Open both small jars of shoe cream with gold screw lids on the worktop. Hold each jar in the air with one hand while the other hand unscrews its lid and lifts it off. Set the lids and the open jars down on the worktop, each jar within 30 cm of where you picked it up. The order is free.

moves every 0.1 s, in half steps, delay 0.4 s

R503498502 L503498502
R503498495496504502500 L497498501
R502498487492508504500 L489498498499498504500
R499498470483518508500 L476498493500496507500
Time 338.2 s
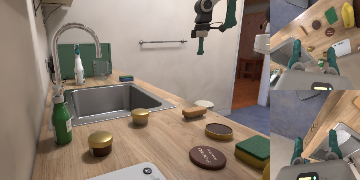C515 R573519459500600500461500408072e634417467 L559496372500600500461500408072e626406390

R495498453473530511500 L461498490501494513500
R493500432459544514500 L442500485500492517500
R492502415448554513500 L426504481501490520500
R491502400434562508500 L409514477502488526500
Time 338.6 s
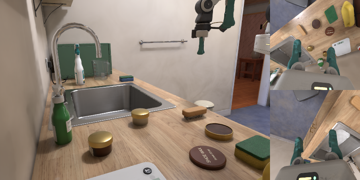C515 R573519457498600496458496409072e634417467 L557496371499600500462499407072e625406390

R487506390425564505500 L399526475503486528500
R489504406431556502500 L408528479502488526500
R493502432446540497500 L431522485501490520500
R498500453459526496500 L452516489502494516500
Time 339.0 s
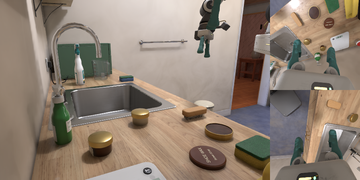C515 R571520442485594470434468433072e635416470 L544497368488599500468496405072e618408389

R500498457463522497500e463562591 L461514490502494516500
R499496458465520495500e467560567 L462514489503494514500
R498500453461520493500e470546523 L456518490503494514500
R494504431443526488500e456554490 L429532483504492519500
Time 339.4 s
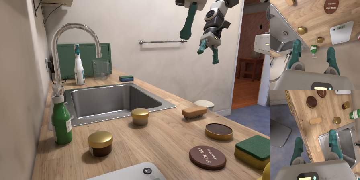C515 R569522425470575442417449477072e628422483 L527503364473596501476494403072e607413387

R489508406421534481500 L400548473505488528500
R487510397412532477500 L383560469508486532500
R489512406416526474500 L385562470508486532500
R493508421426516477500 L397556474506488531500
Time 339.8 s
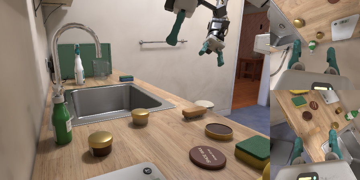C515 R568522417465563431414450498072e621432495 L519506362466594501480494402072e601417384

R500504435437508482500e477632499 L411548478507488529500
R504502455453504487500e488606499 L426540481506490523500
R505500472470502491500 L440534486505492521500
R502498487483500496500e502542501 L459524489504496515500
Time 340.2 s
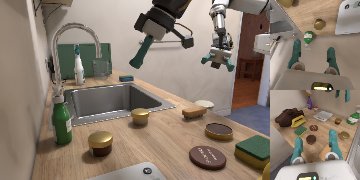C515 R565525396455522414411479541072e609453492 L494519356447585502491496401072e587430377

Re502522504 L474516492502496511500
L489506498
hold
hold
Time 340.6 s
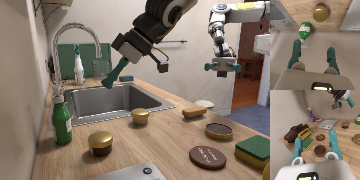C515 R565525387453502412412498547072e606474491 L481527352437577501497499400072e579447371

R504498501
L503496499
hold
hold
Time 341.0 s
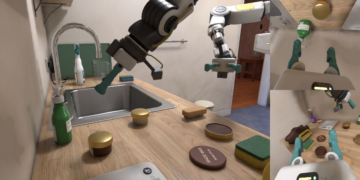C515 R565525387453500412412500547072e607476492 L477529351433574501498500400072e578451369

R503498502
hold
R505496503 L505494503
R505496503 L507494504
R505496503
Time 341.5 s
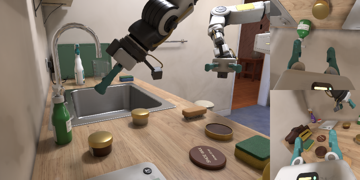C515 R565525387453500412412500547072e606476492 L477529351433574501498500400072e578451369

hold
hold
Re499500497 Le500508500
R503504499 L503502499
R504516501e499518497 L504514501e499524502
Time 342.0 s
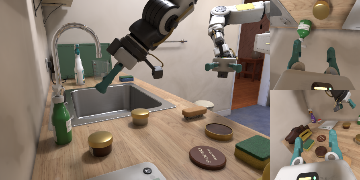C515 R565525387453500412412500547072e607476492 L477529352433574501498500400072e578450369

R503530502e500534500 L503530502e499538502
R503546502e500548500 L503546502e497552501
R502554501e499554497 L502554501e496558499
R503556499e501556496 L503554502e496558499
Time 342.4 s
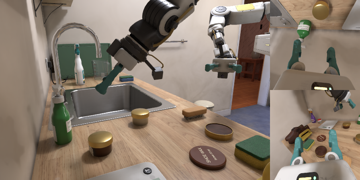C515 R565526387453500412412500547072e606476492 L477529351433574501498500400072e578451369

R503550499e499552497 L503548502e498554499
R504544501e500548500 L504542501e498550499
R503542502e500544500 L504540501e497550501
R503538502e500542500 L503538502e498548503
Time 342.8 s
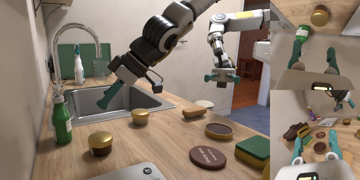C515 R565536387453500412412500547072e606485492 L477540351433574501498500400072e578460369

R502526501e501534503 L502526501e499538504
hold
hold
hold
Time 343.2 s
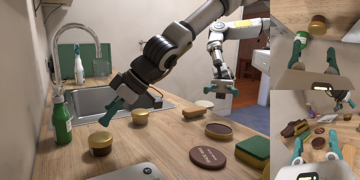C515 R565546387453500412412500547072e606495492 L477549351433574501498500400072e578470369

hold
hold
L502504501
L499512502
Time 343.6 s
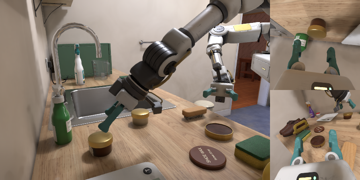C515 R565548387453499412412500547072e607499492 L477552351433574501498500400072e578474369

L493524500
L486536500500502500500
L481542499
L480542501
L483534503
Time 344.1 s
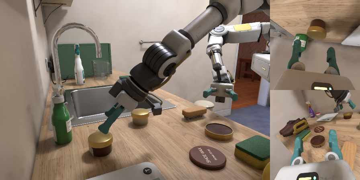C515 R565548387453500412412500547072e607499492 L477553351433574501498500400072e578475369

L489522502
L496510502
hold
hold
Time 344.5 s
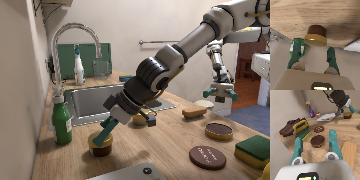C515 R565548387453500412412500547072e607499492 L473562351434575502497500400072e575486370

L504496501500500500460
L504496501500500500460
L504496501500500500460
hold
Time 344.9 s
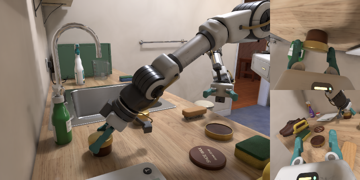C515 R565548387453500412412500547072e607499492 L471565351433575502497500400072e574492371

hold
L503496502499500502490
L503496502499500502490
L503496502500500500490
hold
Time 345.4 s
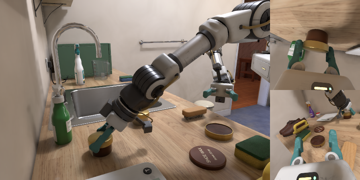C515 R565548387453500412412500547072e607499492 L471565351434575502497500400065e574492371

hold
hold
hold
hold
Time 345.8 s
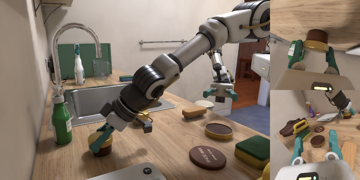C515 R565548387453500412412500547072e607499492 L471565351433575502497500400064e574492371

R504494501 L504492501
R504484501e499486497 L504480501e501488503
R503468502e499468497 L504464501e499472502
R503452502e498454499 L503448502e500458500
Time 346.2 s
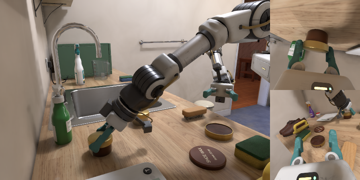C515 R565548387453500412412500547072e607499492 L471565351433575502497500400064e574492371

R503440502e500446500 L506440502e500448500
R503438499e499444502 L504436501e500446500
R503442499e500448500 L504440501e499450502
R502448501e500452500 L503448502e499456502
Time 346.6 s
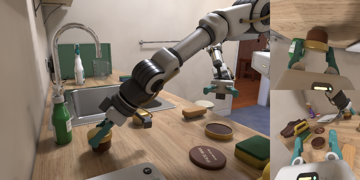C515 R565545387453500412412500547072e607496492 L471562351433575502497500400064e574489371

R503452502e500454500 L505450503e500456500
R503460502e499458497 L505458503e500464500
R504472501e499470494 L504470501e499476502
hold
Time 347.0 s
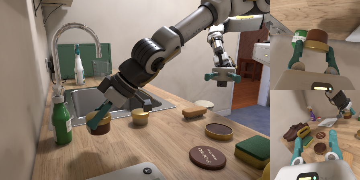C515 R565532387453500412412500547072e607485492 L471549351433575502498500400064e574477371

hold
hold
hold
hold
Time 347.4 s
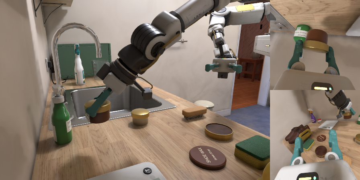C515 R565525387453500412412500547072e607477492 L471542351434575502498500400064e574469371

R503508502 L513494502
R502524501e503534502 L524494504502502501500
R502548501e506556499 L539496510502506501500
R502566501e507560490 L554496513500508500500
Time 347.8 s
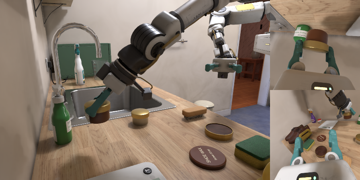C515 R565525387453500412412500547072e607476492 L471542351433575502498500400064e574469371

R503574502e508562484 L574496519500512500500
R504572501e513564487 L589498522500514500500
R504558501e512552489 L603500526500516500500
R502540501 L614500528501518498500
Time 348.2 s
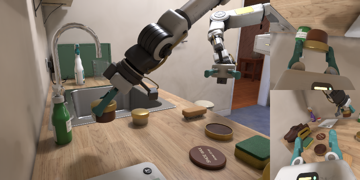C515 R565532387453499412412500547072e607482492 L476542352433574503495500400064e575464368

R502520501 L623502532501520498500
L627502533502522501500
L627502533502522501500
L627502533502522501500
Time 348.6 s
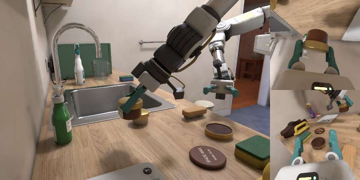C515 R565546387453499412412500547072e609494489 L493542357433574509486499401064e585452356

L626504532501522498500
L620506530501520498500
L609506528503518499500
L596504526502516501500
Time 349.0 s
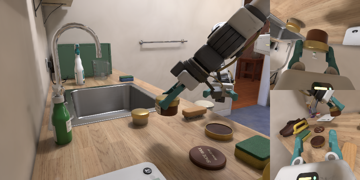C515 R565548387453499412412500547072e610496488 L518543363435574518472499404064e603448340

L580504520500514500500
L568502517500512500500
L548502511
L530502509501504498500
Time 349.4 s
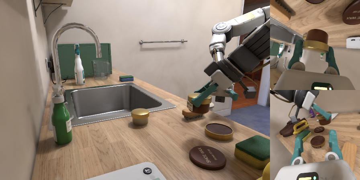C515 R565548387453500412412500547072e610496488 L539544368438574526461500408064e620448332

L515500506
L508498503
hold
hold
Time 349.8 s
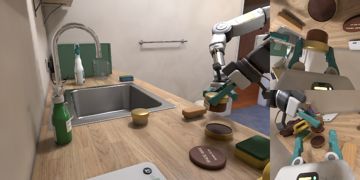C515 R565548387453500412412500547072e610496488 L553545371440574531454499411064e630449330

hold
hold
L503498499
hold
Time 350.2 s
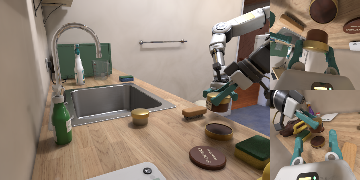C515 R565548387453500412412500547072e610496488 L554545372441574531454500411064e631448330

hold
L502498501
hold
hold
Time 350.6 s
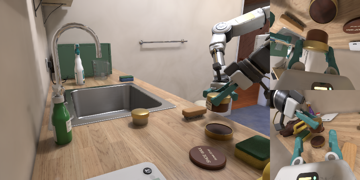C515 R565548387453500412412500547072e610496488 L554545371441574531454500411064e631448330

hold
R496500492503502499500
R488502478
R479504457
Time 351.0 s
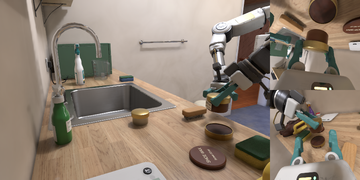C515 R565548387453500412412500547072e610496488 L554545371441574531454500411064e630449330

R470506441
R465506433
R467506434500500500500
R473504450
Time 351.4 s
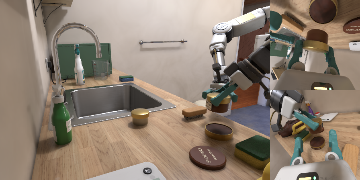C515 R563548384453501412412500547072e609496486 L554545371441574531454500411064e630449330

R484502467
R491500484
R499498494500502500460
R503498499500500500460
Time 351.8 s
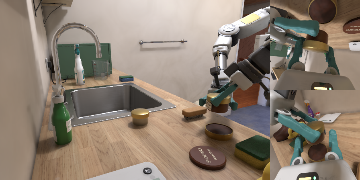C515 R556550370453500412412500547072e610500472 L554545371441574531454500411064e630449330

R503498502500500500460
hold
hold
R501496503500500500460 L504498501
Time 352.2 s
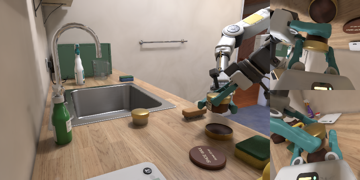C515 R554550367453501412412500547072e611501465 L554545371441574531454500411064e630448330

R502496501500500500490 L504498501500500500510
R502496501499500502490
R502496501499500502490
R501496503500500500500
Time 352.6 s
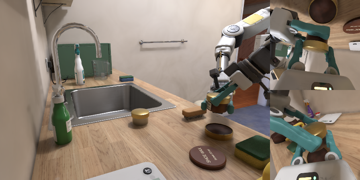C515 R554551367453501412412500547053e611501465 L554545371441574531454500411064e630449330

hold
hold
hold
L504500501494500491500
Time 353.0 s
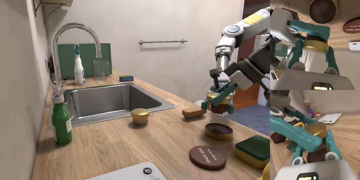C515 R554550367453500412412500547053e611501465 L554545371441574531454500411068e631449330

L504502501488500478500
L506502502481502463500
L507502500477502455500
L506498499473506455500
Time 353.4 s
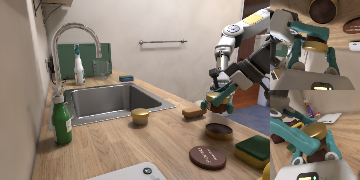C515 R554550367453501412412500547053e611501465 L554545371441575531454500411072e631449330

L504494498470518455500
R504498501 L504490498468528454500e412462658
L504490498468550462500
L508494496468574469500
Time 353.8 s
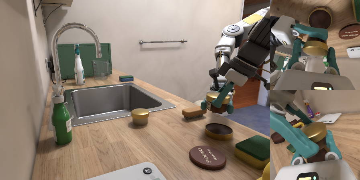C515 R554550367453501412412500547053e611501465 L555547371463590521452501412072e613433344

L508496496476596482500
L504498498487608491500
L503498499496608499500
L504498501497598501500
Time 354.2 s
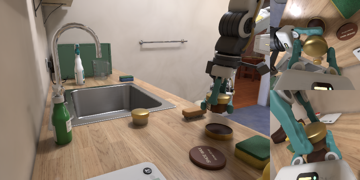C515 R554551367453501412412500547053e611501465 L555546371492599507431499428072e596424372

L504498501500578500500
L503498502500554500500
L502498501500528500500
L504498501500510500460
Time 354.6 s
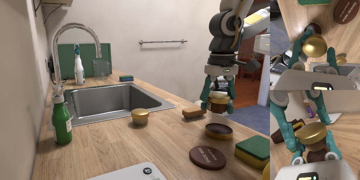C515 R554551367453501412412500547053e611501465 L556546370499600500400499492072e594425375

L504498501500502500460
L503498502500500500460
hold
L502498501499498502460
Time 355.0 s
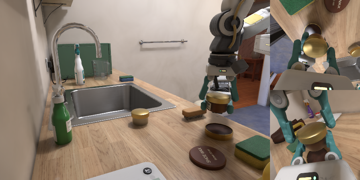C515 R554551367453501412412500547053e611501465 L556546370500600500403500525072e594425372

L502498501499498502490
L503498499500500500490
L503498499500500500490
hold
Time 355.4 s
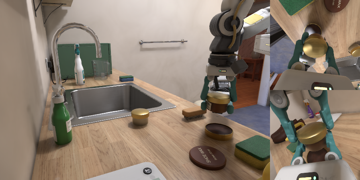C515 R554551367453501412412500547053e611501465 L556546370500600500403500526062e594425372

hold
L503498502
hold
hold
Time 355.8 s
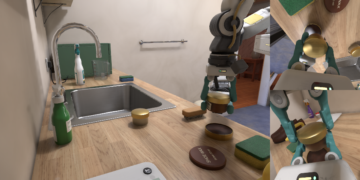C515 R554551367453501412412500547053e611501465 L556546370500600500403500526062e594425372

L503498499500492500500
L503498499500482500500
L502498501500468500500
L502498501499456502500
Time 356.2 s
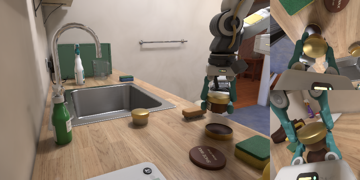C515 R554551367453501412412500547053e611501465 L556546370500600500403500526062e594425372

L502498501499442502500
L503498502500430500500
L502498501502420501500
L503498499500412500500
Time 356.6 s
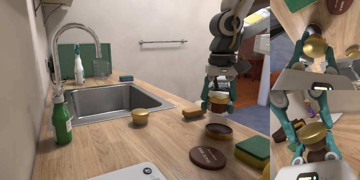C515 R554551367454501411411500546053e611501465 L556546370500600500401500517062e594425373

L503498499499408502500
L503498502499408502500
L503498502499408502500
L504498501500408500500
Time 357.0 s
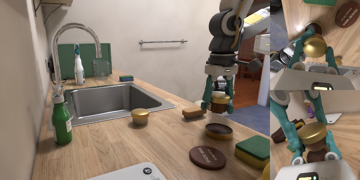C515 R554551367453500412412500547053e611501465 L556546370500600501407500464062e593425376

L503498499498408499500
L503498499498408499500
L503498499498408499500
L503498499498406499500
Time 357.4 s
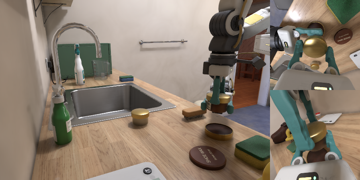C515 R554551367453500412412500547053e611501465 L556545370499600501447500415062e592424380

L503498499497408501500
L503498499497408501500
L503498499498408499500
L503498499498408499500
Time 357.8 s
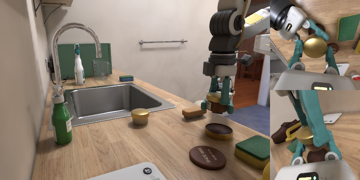C515 R554551367453500412412501547053e611501465 L556545370500600501509501400062e591424385

L503500499497408498500
L503500499498408496500
L503500499499408497500
L503500499499408497500e488514540
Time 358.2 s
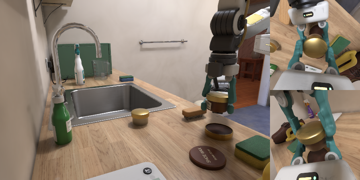C515 R554551367453501412412501547053e611501465 L556545370499600502567502426062e590425390

L504500501499408497500
L504500501499408497500
L504500501499406497500
L504500501499408497500
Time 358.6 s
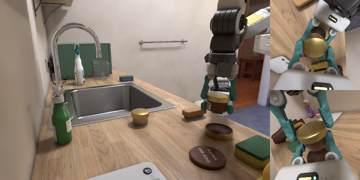C515 R554551367453501412412501547053e611501465 L556545370498600501598502481062e589426395

L503500502499408497500
L503500502499410497500
L503500502500416500500
L504500501500424500500
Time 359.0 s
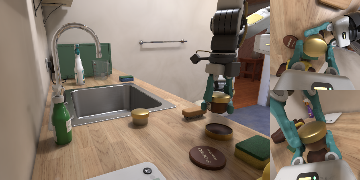C515 R554551367453501412412500547053e611501465 L556545370499600501589501545062e588428402

L504500501500434500500
L504500501498446499500
L504502501498458499500
L503502502498470499500
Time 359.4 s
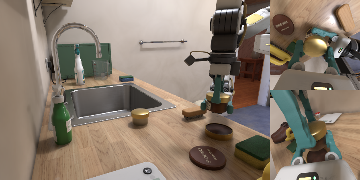C515 R554551367453501412412500547053e611501465 L556545370499600501553500585061e587430407

L502500501500480500500
L502500501500488500500
L504500501500494500500
L504498501498496499500
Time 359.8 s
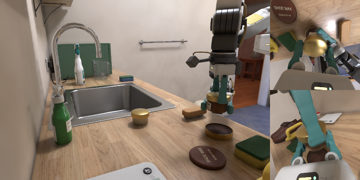C515 R554551367453501412412500547053e611501465 L556545370499600500516500599061e587432410

L504494501498496499500
L503492502
L503494502500498500500
hold
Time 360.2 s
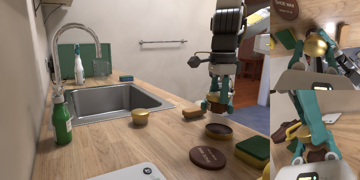C515 R554551367453501412412500547053e611501465 L556545370499600501504499600061e586432411

hold
L503486499
L502474501500502500500
L501464503500506500500
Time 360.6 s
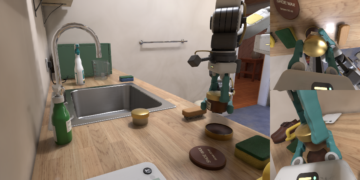C515 R554551367453501412412500547053e611501465 L556544370500600500502500600061e587432412

L497462505500514500500
L485472504500530500500
L474486506500550500500
L460494509500570500500
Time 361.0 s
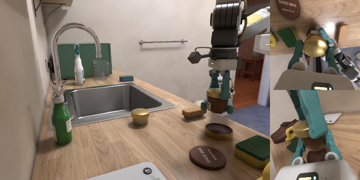C515 R554551367453501412412500547053e611501465 L556541370500600500503500600061e588431412

L451496512499586502500
L444498515499600502500
L441500516499608502500
L438508516501608503500
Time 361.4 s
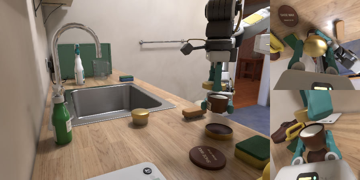C515 R554551367453501412412500547053e611501465 L551536371500600500528500596061e590428412

L441518516502604501500e471532483
L448538513500594500500e466544482
L455556513499584502500e463552480
L466572511501566503500
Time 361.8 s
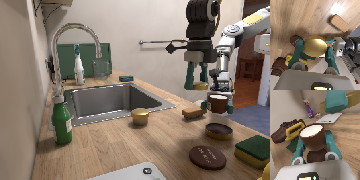C515 R554551367453501412412500547053e611501465 L539537374500600500584500554061e587431408

L476580508501546503500
L488584504501524503500
L496584502501510503500
L503576502
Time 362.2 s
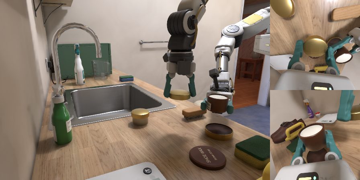C515 R554551367453501412412500547053e611501465 L528546376500600500600500494061e581439405

L506564502
L504546501
L503530502
hold
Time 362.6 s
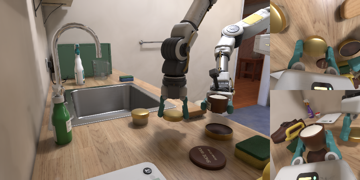C515 R554551367453501412412500547053e611501465 L526563377500600500597500477061e574451401

L504502501
hold
hold
L504500501500500500510
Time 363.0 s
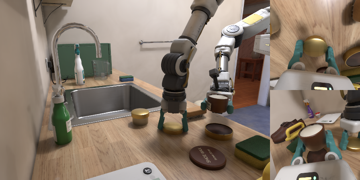C515 R554551367453501412412500547053e611501465 L526572377499600501597501477062e572459399

hold
hold
hold
hold
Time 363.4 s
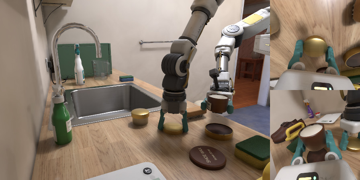C515 R554551367453501412412500547053e611501465 L526572377499600500597501478061e572459399

hold
L502490501
L502478501
L503458499
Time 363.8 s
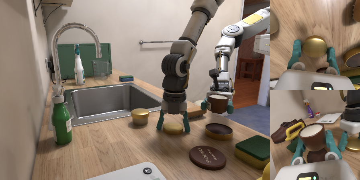C515 R554551367453501412412500547053e611501465 L526572377500600501597501478072e572460399

L504436501500502500500
L512416501500514500500
L521402497500530500500
L531398494499550502500
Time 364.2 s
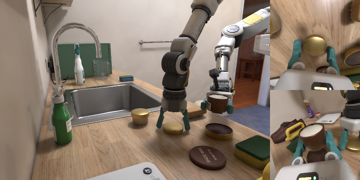C515 R554551367453501412412500547053e611501465 L526570377499600501597501478072e572458399

L543402490499568502500
L553418490499586502500
L561440488499600502500
L564462488499608502500
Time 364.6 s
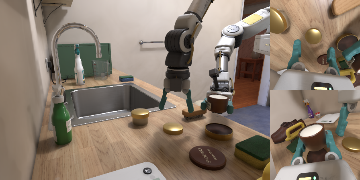C515 R554551367453501412412500547053e611501465 L527556377499600501595501468072e576445400

L565482486499612502500
L562494487498610503500
L559498487498602503500
L553498490498588503500
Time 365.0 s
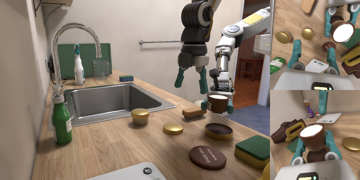C515 R554551367453501412412500547053e611501465 L538538374497600501556503417072e587428395

L546498493498574503500
L532506495498552503500
L519518496497532501500
L510530500498516499500
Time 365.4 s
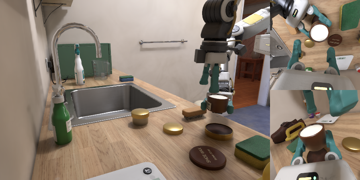C515 R554551367453501412412500547053e611501465 L549537372496600502494502400072e594421387

L504538501
L503538502
L504530501
L504518501
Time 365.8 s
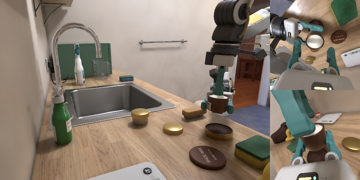C515 R554551367453501412412500547053e611501465 L555539370495600503455500410072e597420382

hold
L503500502499500502460
L502498501499500502460
L502498501500500500460
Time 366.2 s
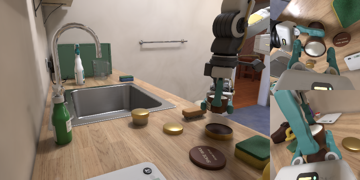C515 R554551367453501412412500547053e611501465 L556547370496600503453500412072e592425380

hold
L503496502502500501460
L503496502502500501490
L503496502500500500490
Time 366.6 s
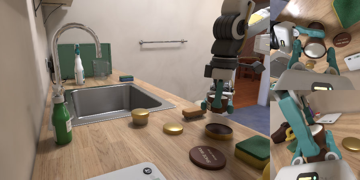C515 R554551367453501412412500547053e611501465 L556548370495600502453500412071e591425380

L503498502500500500490
hold
hold
hold
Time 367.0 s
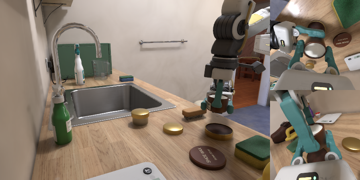C515 R554551367453501412412500547053e611501465 L556548370495600503453500412056e592425379

hold
hold
R502496501500500500519
hold
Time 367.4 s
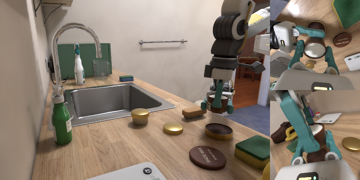C515 R554551367453501412412500547053e611501465 L556548370495600503453500412056e591425380

hold
hold
R504498501
hold
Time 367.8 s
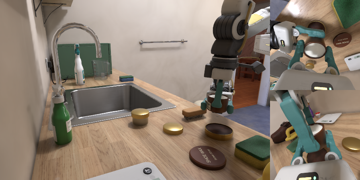C515 R554551367453501412412500547053e611501465 L556548370495600503453500412056e591425380

R507498507
R512496518
R521492536 L500496500
R531490555
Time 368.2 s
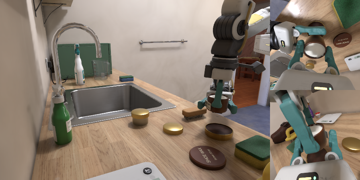C515 R554550367453501412412500547072e611501465 L556548370495600503453500412056e591425379

R537488566 L492496497
R539490570 L480496494
R535490562 L462496489
R527492545 L448498484
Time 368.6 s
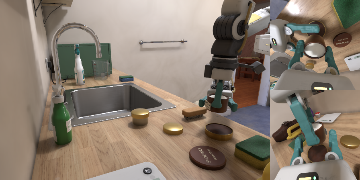C515 R556550372453501412412500547072e610500470 L555548370495600503453500412056e591425379

R516494526 L435498478
R509498511 L426498474e469536503
R505498503 L417498473e467542502
L413498472499502502500
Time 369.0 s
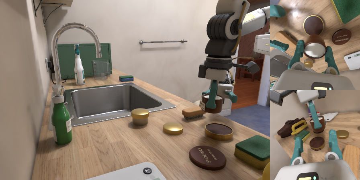C515 R563548385452501412412500548072e610497485 L550548369495600503453500412056e590427379

L413504472
L415514472
L420526475
L431536477
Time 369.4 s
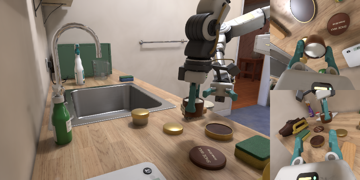C515 R565548387453501412412500547072e610497489 L536548364496600503453501412056e584434379

L445544482
L460550488
L476548493
L488544497
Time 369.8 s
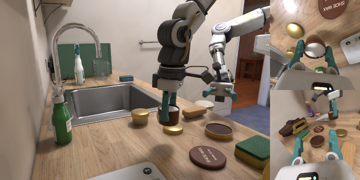C515 R564548387453501412412500547072e610497489 L516552358496600503452501412056e577448377

L498534499
L503524499
L504512501
hold
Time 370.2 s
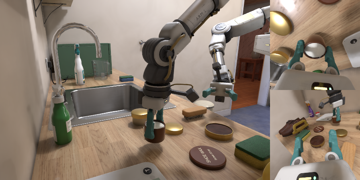C515 R564548387453501412412500547072e610497489 L508562355496600503452500412056e573464375

hold
hold
hold
hold
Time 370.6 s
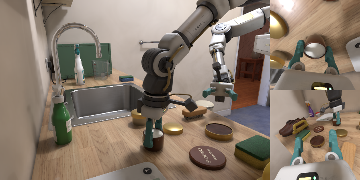C515 R565548387453501412412500547072e610497489 L508567355495600503452500412056e572470375

hold
hold
hold
L503496502500502500516
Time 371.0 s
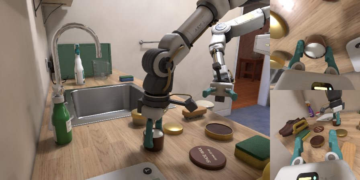C515 R565548387453501412412500547072e610497489 L508567355495600503452500412056e572470375

hold
L503496502500500500500
hold
hold
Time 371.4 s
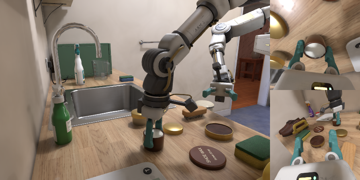C515 R564548387453501412412500547072e610497489 L508567355495600503452500412056e572470375

hold
R498494506499502502500 L504490501
R487484515497504501500e497488505 L504480501
R475474526497508501500 L504464501
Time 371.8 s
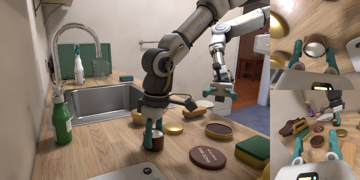C515 R565548387453501412412500547072e610497489 L508567355495600503452500412072e572470375

R463466537499510502500 L502448501
R461470539499512502500 L500438510
R468482534500510500500 L499438523500502500500
R478492521500506500500 L494450544501506503500
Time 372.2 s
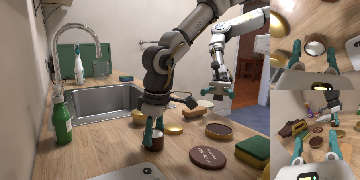C515 R562546389451500413413500549072e610496490 L508565355495600503452500412072e572469375

R491498510 L487468569501508503500
L483484590502510504500
L480492605503512502500
L480496607503514502500
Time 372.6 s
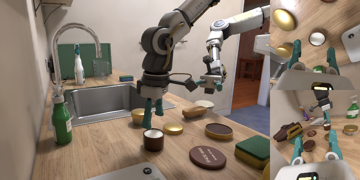C515 R556542395446500416416500554072e610492494 L508555357495600503452500412072e573459376

L482498601502512504500
L486498582502510504500
L490496558
L495496533502504501500
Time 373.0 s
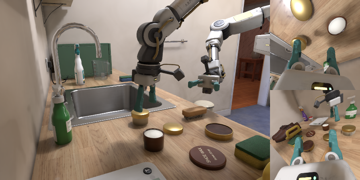C515 R554542396445500417417500555072e610492494 L503551376493600505445500417072e573455384

hold
hold
hold
hold
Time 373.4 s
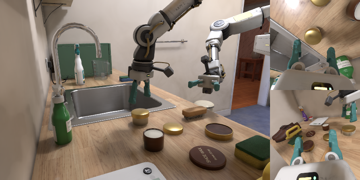C515 R554542396445500417417500555072e610492494 L500551391492599506440500420072e572457391

L505506503
L505518503
L505532503
L505540503
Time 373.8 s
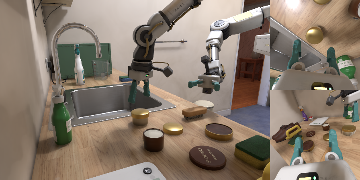C515 R554542396445500417417500555072e610492494 L500551392492599507439500420072e572457392

L502544504
L501542503499500502500
L501534503
L503522502
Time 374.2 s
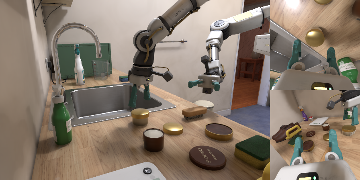C515 R554542396445500417417500555072e610492494 L500554392492599507439500420072e571460392

L503510502
hold
hold
L503496499500500500460
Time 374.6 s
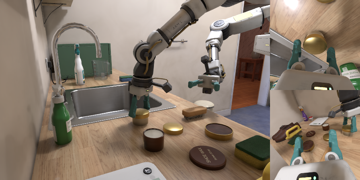C515 R554542396445500417417500555072e610492494 L500564393491599506439500420072e570467392

L503496499500500500460
L503496499500500500460
L503496502
L503496502500500500460
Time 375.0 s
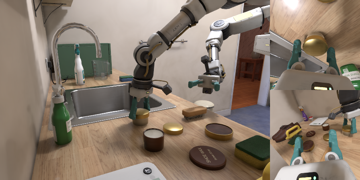C515 R554542396445500417417500555072e610492494 L500565393491599506439500420072e570469392

L503498502500500500490
L504498501500500500490
L504498501500500500490
hold
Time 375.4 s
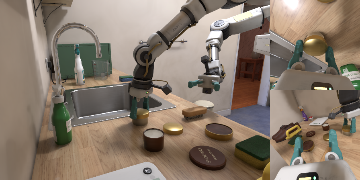C515 R554542396445500417417500555072e610492494 L500565393492599506439500420062e570469392

hold
hold
hold
hold
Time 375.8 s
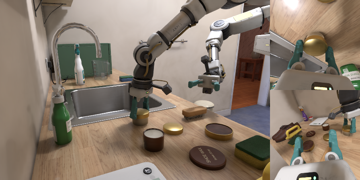C515 R554542396445500417417500555072e610492494 L500565393492599506439500420061e570469392

hold
hold
R503496499
hold
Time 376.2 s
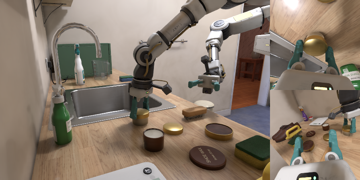C515 R554542396445500417417500555072e610492494 L500565393492599506439500420061e570469392

hold
hold
L503488499
L504474501
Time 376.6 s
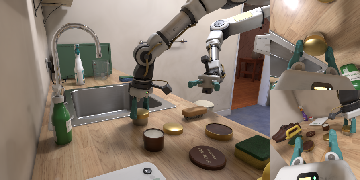C515 R554542396445500417417500555072e610492494 L500565393492599506439500420061e570469392

L507450500
R503498502 L518432498
L539418492
L562414487500498500500
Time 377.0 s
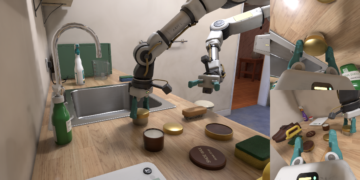C515 R554542396445500417417500555072e610492494 L500564392492599506439500420061e570469392

L588422477500496500500
L606436472498496499500
L615456469499496497500
L617476470499496497500
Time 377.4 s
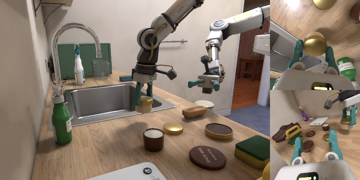C515 R554542396445499417417500555072e610492494 L505551391491599506440500420061e572455391

L610490473499494497500
L595496477
L572498483
L548500489501498498500
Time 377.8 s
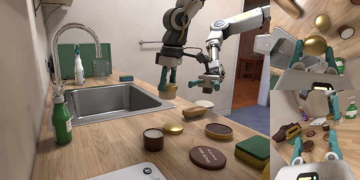C515 R554542396445499417417500555072e610492494 L525540386490599506442499419061e583433389

L525498495
hold
hold
hold
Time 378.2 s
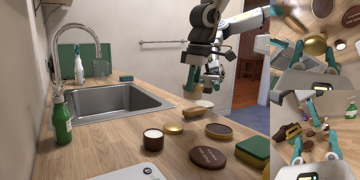C515 R554542396445499417417500555072e610492494 L542539381491599505444499417061e591424386

R497498491500502500500 L504498501
R488500478
R475504459
R465506445
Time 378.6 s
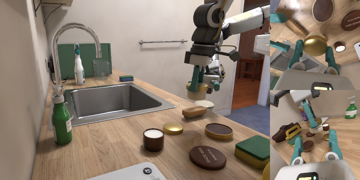C515 R554542396445500417417500555072e610492494 L543539381492599506445500417061e593423385

R460506437
R461506440
R471504454
R481502468
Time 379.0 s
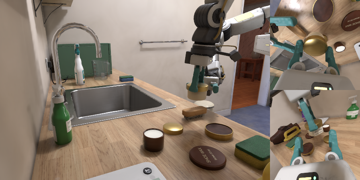C515 R550542390444499417417500556072e609494489 L544539381491599506445500417061e593423385

R491498484
R498498496501500498460
R502498501501500498460
R503498502502500501460
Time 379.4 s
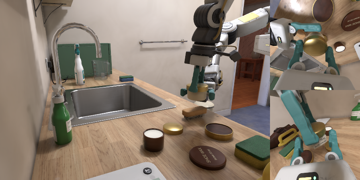C515 R543544380444500417417500556072e609497474 L543540380491599506445500417061e593423385

R504498501
R504498501500500500460
R502498501500500500490
R503498502500500500490 L502498501500500500511
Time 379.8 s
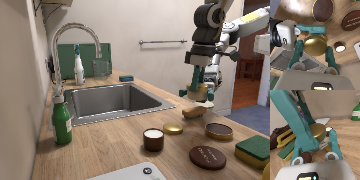C515 R541544378444500417417500556072e609497471 L544539381491599506445500417061e593423385

R503498502500500500490
hold
R503496502
L504496501
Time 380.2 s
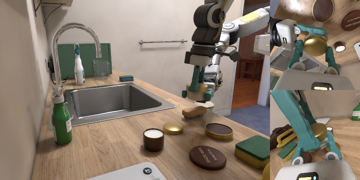C515 R542544377444500417417500556053e609497471 L543540381491599506445500417061e593423385

hold
L504498501498502499500
L504498501493514493500
L504500501489532488500
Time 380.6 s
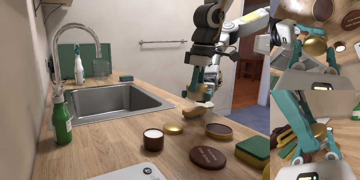C515 R542544377444501417417500556053e609497471 L543540381491599506445500417072e592423385

L504500501488560489500e487510513
L502498501492584494500
L504498501495604497500
L504498501498614499500
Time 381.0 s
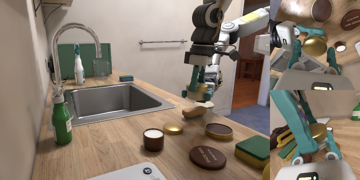C515 R542544377444501417417500556053e609497471 L544539380495600504439500421072e592423386

L503498499500612500500
L502496501500600500500
L502496501500574500500
L503498502500550500500
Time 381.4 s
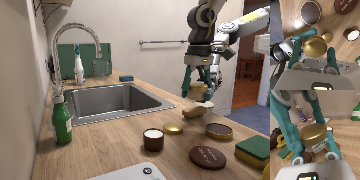C515 R542544378444500417417500556053e609497471 L544540380500600500405500470072e591424386

L503498502500524500500
L503498502500508500460
L503496499500502500460
L503498499500500500460
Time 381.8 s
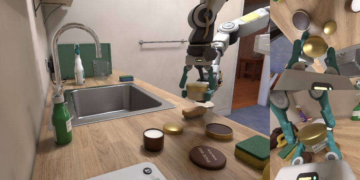C515 R542544377444501417417500556053e609497471 L544540380500600500405500532072e592425380

hold
L503498502499498502460
L503498502499500502490
L503498502500500500490
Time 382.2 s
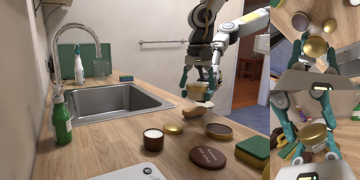C515 R542544378444500417417500556053e609497471 L544540380500600500408500539071e592425379

L503498502500500500490
hold
hold
hold
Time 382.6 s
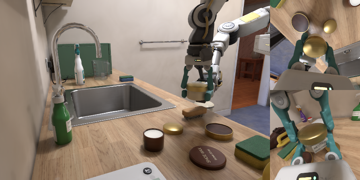C515 R542544378445500417417500555053e609497471 L544540380500600499408500539062e592425379

hold
L503498499502492501500
L503498499502482501500
L502498501500468500500
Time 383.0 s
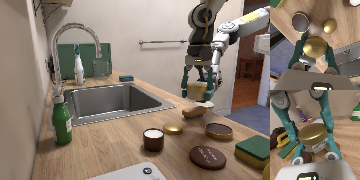C515 R542544378444500417417500556053e609497471 L544540380500600499408500539061e592425379

L502498501500456500500
L503498502500442500500
L502498501499430502500
L502498501499418502500
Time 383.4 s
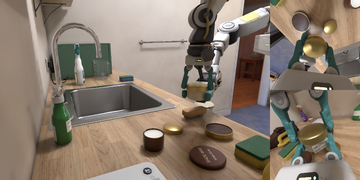C515 R542544377446501416416500554053e609497471 L544540380500600500406500533061e592425379

L502498501500412500500
L503498502500408500500
L503498502499408502500
L502498501499408502500
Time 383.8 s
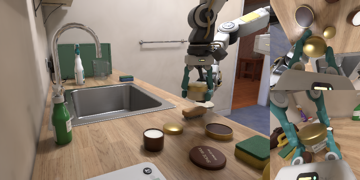C515 R542544377445500416416500555053e609497471 L544540380500600500400500493061e591425382

L502498501499408502500
L502498501499408502500
L502498501499408502500
L502498501499408502500
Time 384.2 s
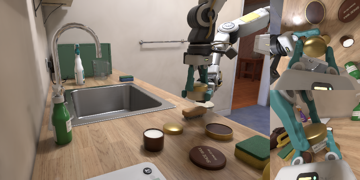C515 R542544378444500417417500556053e609497471 L544539380500600500424500434061e591424387

L502498501499408502500
L502498501499408502500e493508532
L502498501499408502500
L500498500499408502500
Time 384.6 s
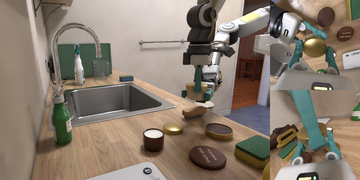C515 R541544377444500417417500556053e609497471 L544539380500600500479500402061e590425392

L501498498500408500500
L501498498500408500500
L503498499500408500500
L503498499497408501500
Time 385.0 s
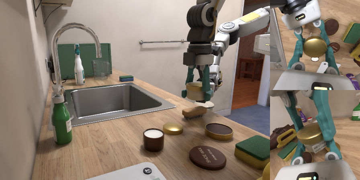C515 R542544377444500417417500556053e609497471 L544539381500600500542500409061e590425397

L503498499497408501500
L503498499500408500500
L503498499500408500500
L503498499500408500500
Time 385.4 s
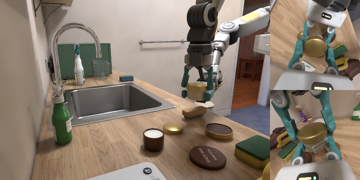C515 R542544377445501417417500555053e609497471 L544539380500600501588500453061e589426402

L503498499500406500500
L503498499500408500500
L504498501500408500500
L504498501497414501500e498518532
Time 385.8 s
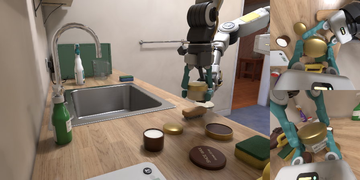C515 R542544377445501417417500555053e609497471 L544539380500600500599500516061e589428407

L504498501498422499500
L504498501500436500500
L503498499500446500500
L503498499500458500500
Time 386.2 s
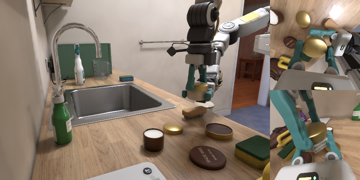C515 R542544377445501417417500555053e609497471 L544539380500600500575500566061e589430412

L504498501499470502500
L504498501499480502500
L503498502500488500500
L504496501500492500500
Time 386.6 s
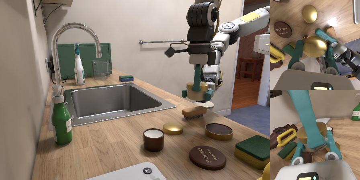C515 R542544377445501417417500555053e609497471 L544539380500600500532500595061e588433417

L504494501500494500500
L504492501500496500500
L504492501498496499500
hold
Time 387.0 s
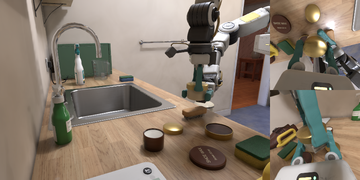C515 R542544377444500417417500556053e609497471 L544539380500600500520500598061e589434418

hold
R502498501
hold
hold
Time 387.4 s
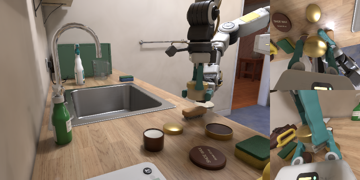C515 R542544377444500417417500556053e609497471 L544538380500600500516500599061e589433418

L502484501
L501472503
L498462506502506501500e516476487
L496462509500516500500e517474485
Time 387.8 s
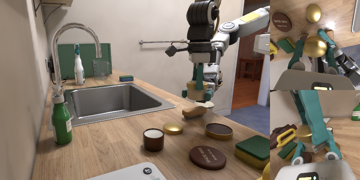C515 R542544377444500417417500556053e609497471 L544538380500600499516501599061e589433419

L488472518500534500500e509484490
L478486529500554500500e501498498
L468494541500578500500
L462498549500594500500
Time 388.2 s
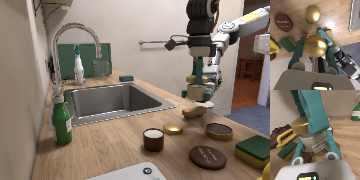C515 R542544377444500417417500556053e609497471 L543533381500600500519500598061e591431418

L457504556500606500500
L455514559500610500500
L455530556502610501500
L457546553502604501500
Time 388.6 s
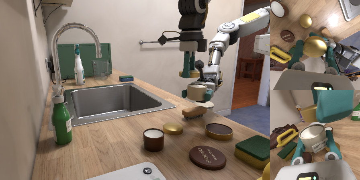C515 R542544377444501417417500556053e609497471 L539530386500600500551500586061e592429417

L463562547502590501500
L470576540501574503500
L481584528501552503500
L489590517501532503500
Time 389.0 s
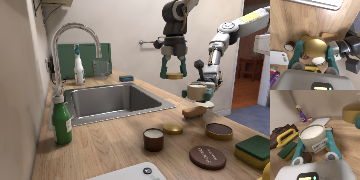C515 R542544377444501417417500556053e609497471 L528535398501600500598500519061e588433416

L498588506502514501500
L503586502
L503574499499500502500
L503562499
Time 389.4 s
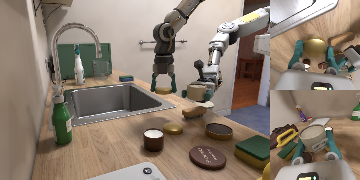C515 R542544377444501417417500556053e609497471 L522551405500600499596500472061e581444415

L504544501
L504526501
L503510499
hold
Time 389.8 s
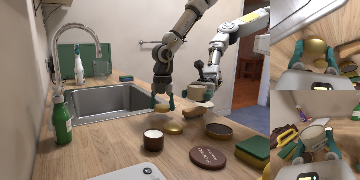C515 R542544377444501417417500556053e609497471 L521567406500600500594500467061e576456414

hold
hold
L502498501
hold
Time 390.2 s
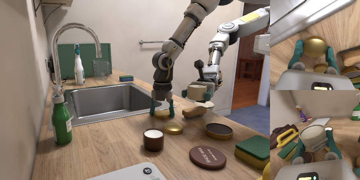C515 R542544377444500417417500556053e609497471 L521572406500600500595500468061e574462414

hold
hold
L504498501500500500511
hold
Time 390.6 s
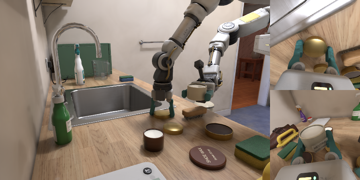C515 R542544377444501417417500556053e609497471 L521572406500600500595500468061e574462414

hold
hold
hold
hold
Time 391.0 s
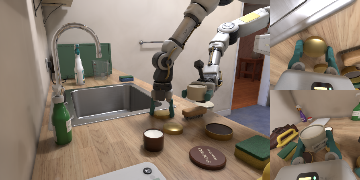C515 R542544377444501417417500556053e609497471 L521572406500600500595500468061e574462414

hold
L503492499
L503484499
L504464501
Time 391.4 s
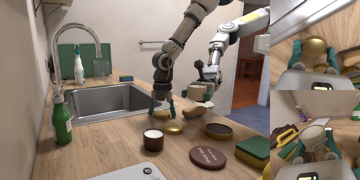C515 R542544377444501417417500556053e609497471 L521572406500600500595500468072e574462414

L504444501
L504424501
L503412502
L504402501500504500500
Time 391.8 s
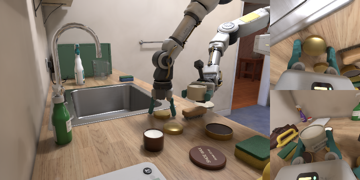C515 R542544377444500417417500556053e609497471 L522570406500600500595500468072e574461414

L506400494500512500500
L513404487500528500500
L522412479502544501500
L530428470501564503500
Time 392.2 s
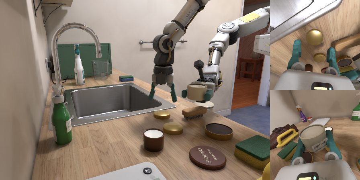C515 R542544377444500417417500556053e609497471 L522557406499600500595500468072e578450414

L536446461501580503500
L541466458499592504500
L544484453498602506500
L545494451498606506500
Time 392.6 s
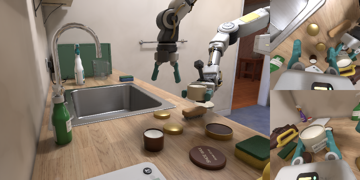C515 R542544377444500417417500556053e609497471 L524537403498600501585502447072e585436412

L545496451498606506500
L544498453497600508500
L541498458497592508500
L535498466496576507500
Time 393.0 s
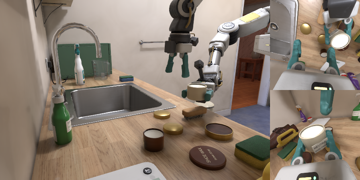C515 R542544377444500417417500556053e609497471 L532531394495600503534504406072e591425402

L528500473496562507500
L520510482498540503500
L511522491499522502500
L507532497500510500500
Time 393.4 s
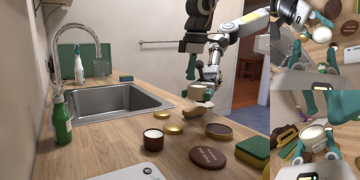C515 R542544377444500417417500556053e609497471 L540531384492600505468502405072e595420391

L504538501
L504536501
L504526501
L502514501
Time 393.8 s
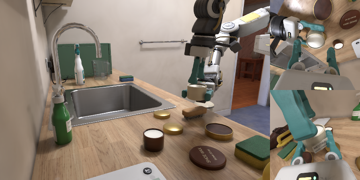C515 R542544377444501417417500556053e609497471 L543533381491599506446500416072e596420386

L502504501499500502460
L503498502499500502460
L504498501500500500460
hold
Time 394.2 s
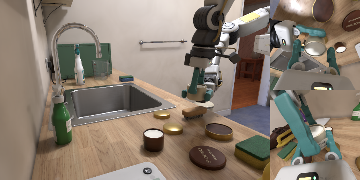C515 R542544377444501417417500556053e609497471 L543541381492599506444500417072e592424384

hold
L502496501500500500460
L503496502499500502490
L503498502499500502490
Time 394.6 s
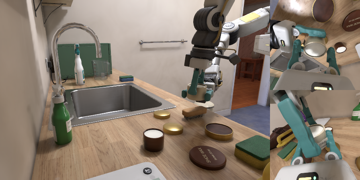C515 R542544377444500417417500556053e609497471 L543542381491599506444500417067e591424384

L503498502500500500490
hold
hold
hold
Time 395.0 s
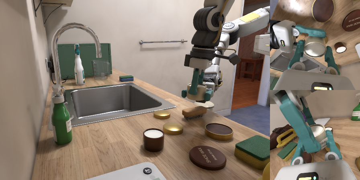C515 R542544377444500417417500556053e609497471 L543542381491599506444500417055e591424384

hold
hold
R503498502500500500519
hold
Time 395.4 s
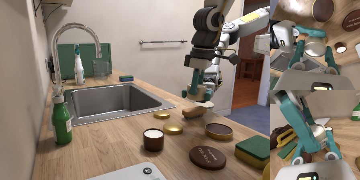C515 R542544377444500417417500556053e609497471 L543542381491599506444500417055e591424384

hold
hold
hold
hold
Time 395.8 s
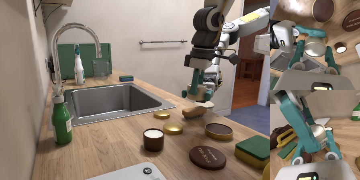C515 R542544377444500417417500556053e609497471 L543542381491599506444500417055e591424384

R505496503
R513494513
R521490529
R534484550 L502496501
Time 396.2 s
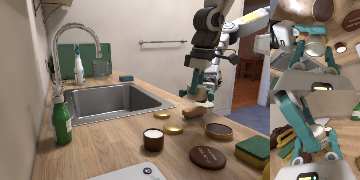C515 R542544378444501417417500556072e609497471 L543542381491599506444500417055e591425384

R546480567499500502500 L495496504
R556476581 L484496506
R558474585 L471498511
R556476581 L454498515499502502500
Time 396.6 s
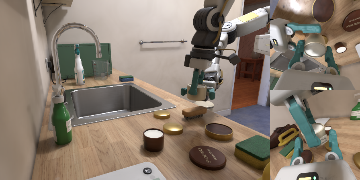C515 R544543381444501417417500556072e608497475 L543542381491599506444500417055e591425384

R549480570 L440496517
R537484552 L429496520500504500500
R524488533 L422500522
R512494515 L418510524501504503500
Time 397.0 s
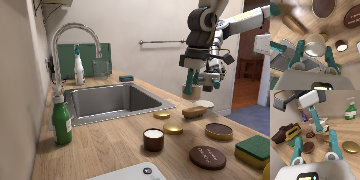C515 R555539397444500417417500556072e610492495 L538542382492599506444500417055e590426385

R507496504 L417522523501504503500
L421534524
L427542523499502502500
L438550521501504503500
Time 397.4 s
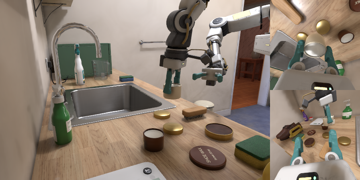C515 R561537406444500417417500556072e614488506 L523542386492600506442500418055e583433388

L448556516
L463558511
L478556507
L492548504
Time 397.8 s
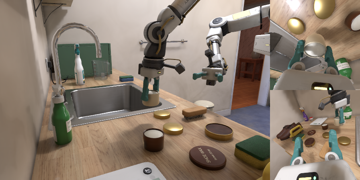C515 R561537406444500417417500556072e614488507 L507550391492600506440500420055e575448390

L499540502499500502500
L502526501
L504514501
L504504501
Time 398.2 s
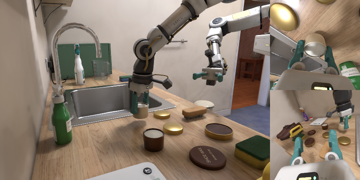C515 R561537406444500417417500556072e614488507 L500562393492599507439500420055e570465391

hold
L504500501
hold
hold
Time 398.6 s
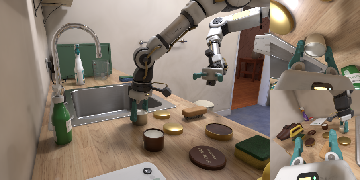C515 R561536406444500417417500556072e614488507 L500567393491599506439500420055e570471391

hold
hold
L504500501500500500517
hold
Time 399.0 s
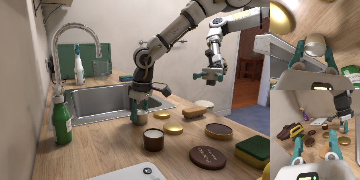C515 R561537406444500417417500556072e614488506 L500567393492599506439500420055e570472391

hold
hold
hold
hold
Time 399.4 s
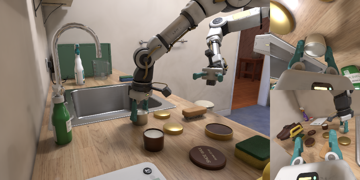C515 R561537406444500417417500556072e614488506 L500567393492599506439500420055e570472391

hold
R503498502 L503486502
L503474502
L504454501
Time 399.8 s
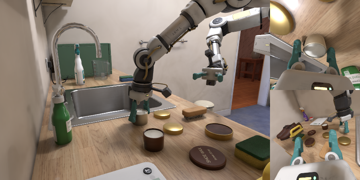C515 R561537406444500417417500556072e614488506 L500568393492599506439500420072e570472391

L504440501
L507426500
L516422501
L535426502
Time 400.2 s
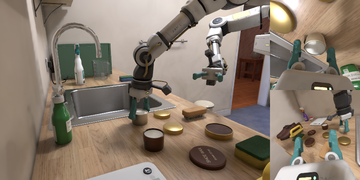C515 R561537407444500417417500556072e614488507 L500565393492599506439500420072e570470391

L552436501
L565454500
L569472501
L559488501
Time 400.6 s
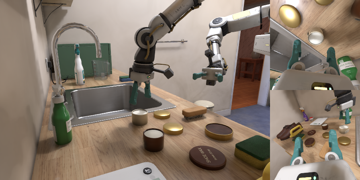C515 R561537407444500417417500556072e614488507 L502550393491599506439499420072e572457391

L543496500
L523500501
hold
hold
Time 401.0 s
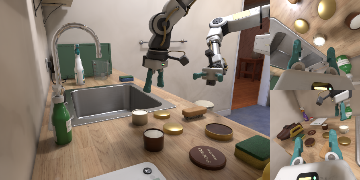C515 R561537407444500417417500556072e614488507 L514542393491599506439499420072e578441391

hold
hold
hold
hold
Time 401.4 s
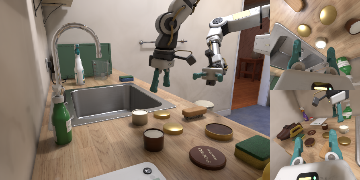C515 R561537407444500417417500556072e614488506 L517543393491599506439500420072e580437391

hold
hold
hold
hold
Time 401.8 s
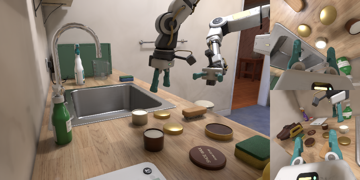C515 R561537407444500417417500556072e614488507 L517543393492599506439500420072e580438391

hold
hold
hold
hold
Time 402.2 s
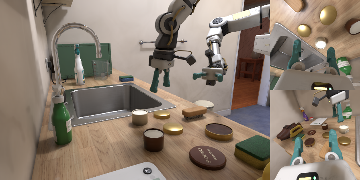C515 R561537407444500417417500556072e614488507 L517543393492599506439500420072e580438391

hold
hold
hold
hold
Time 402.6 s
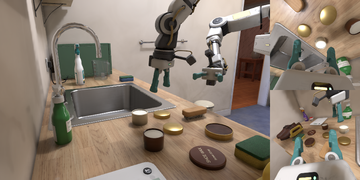C515 R561537407444500417417500556072e614488507 L517543393492599506439500420072e580438391

done
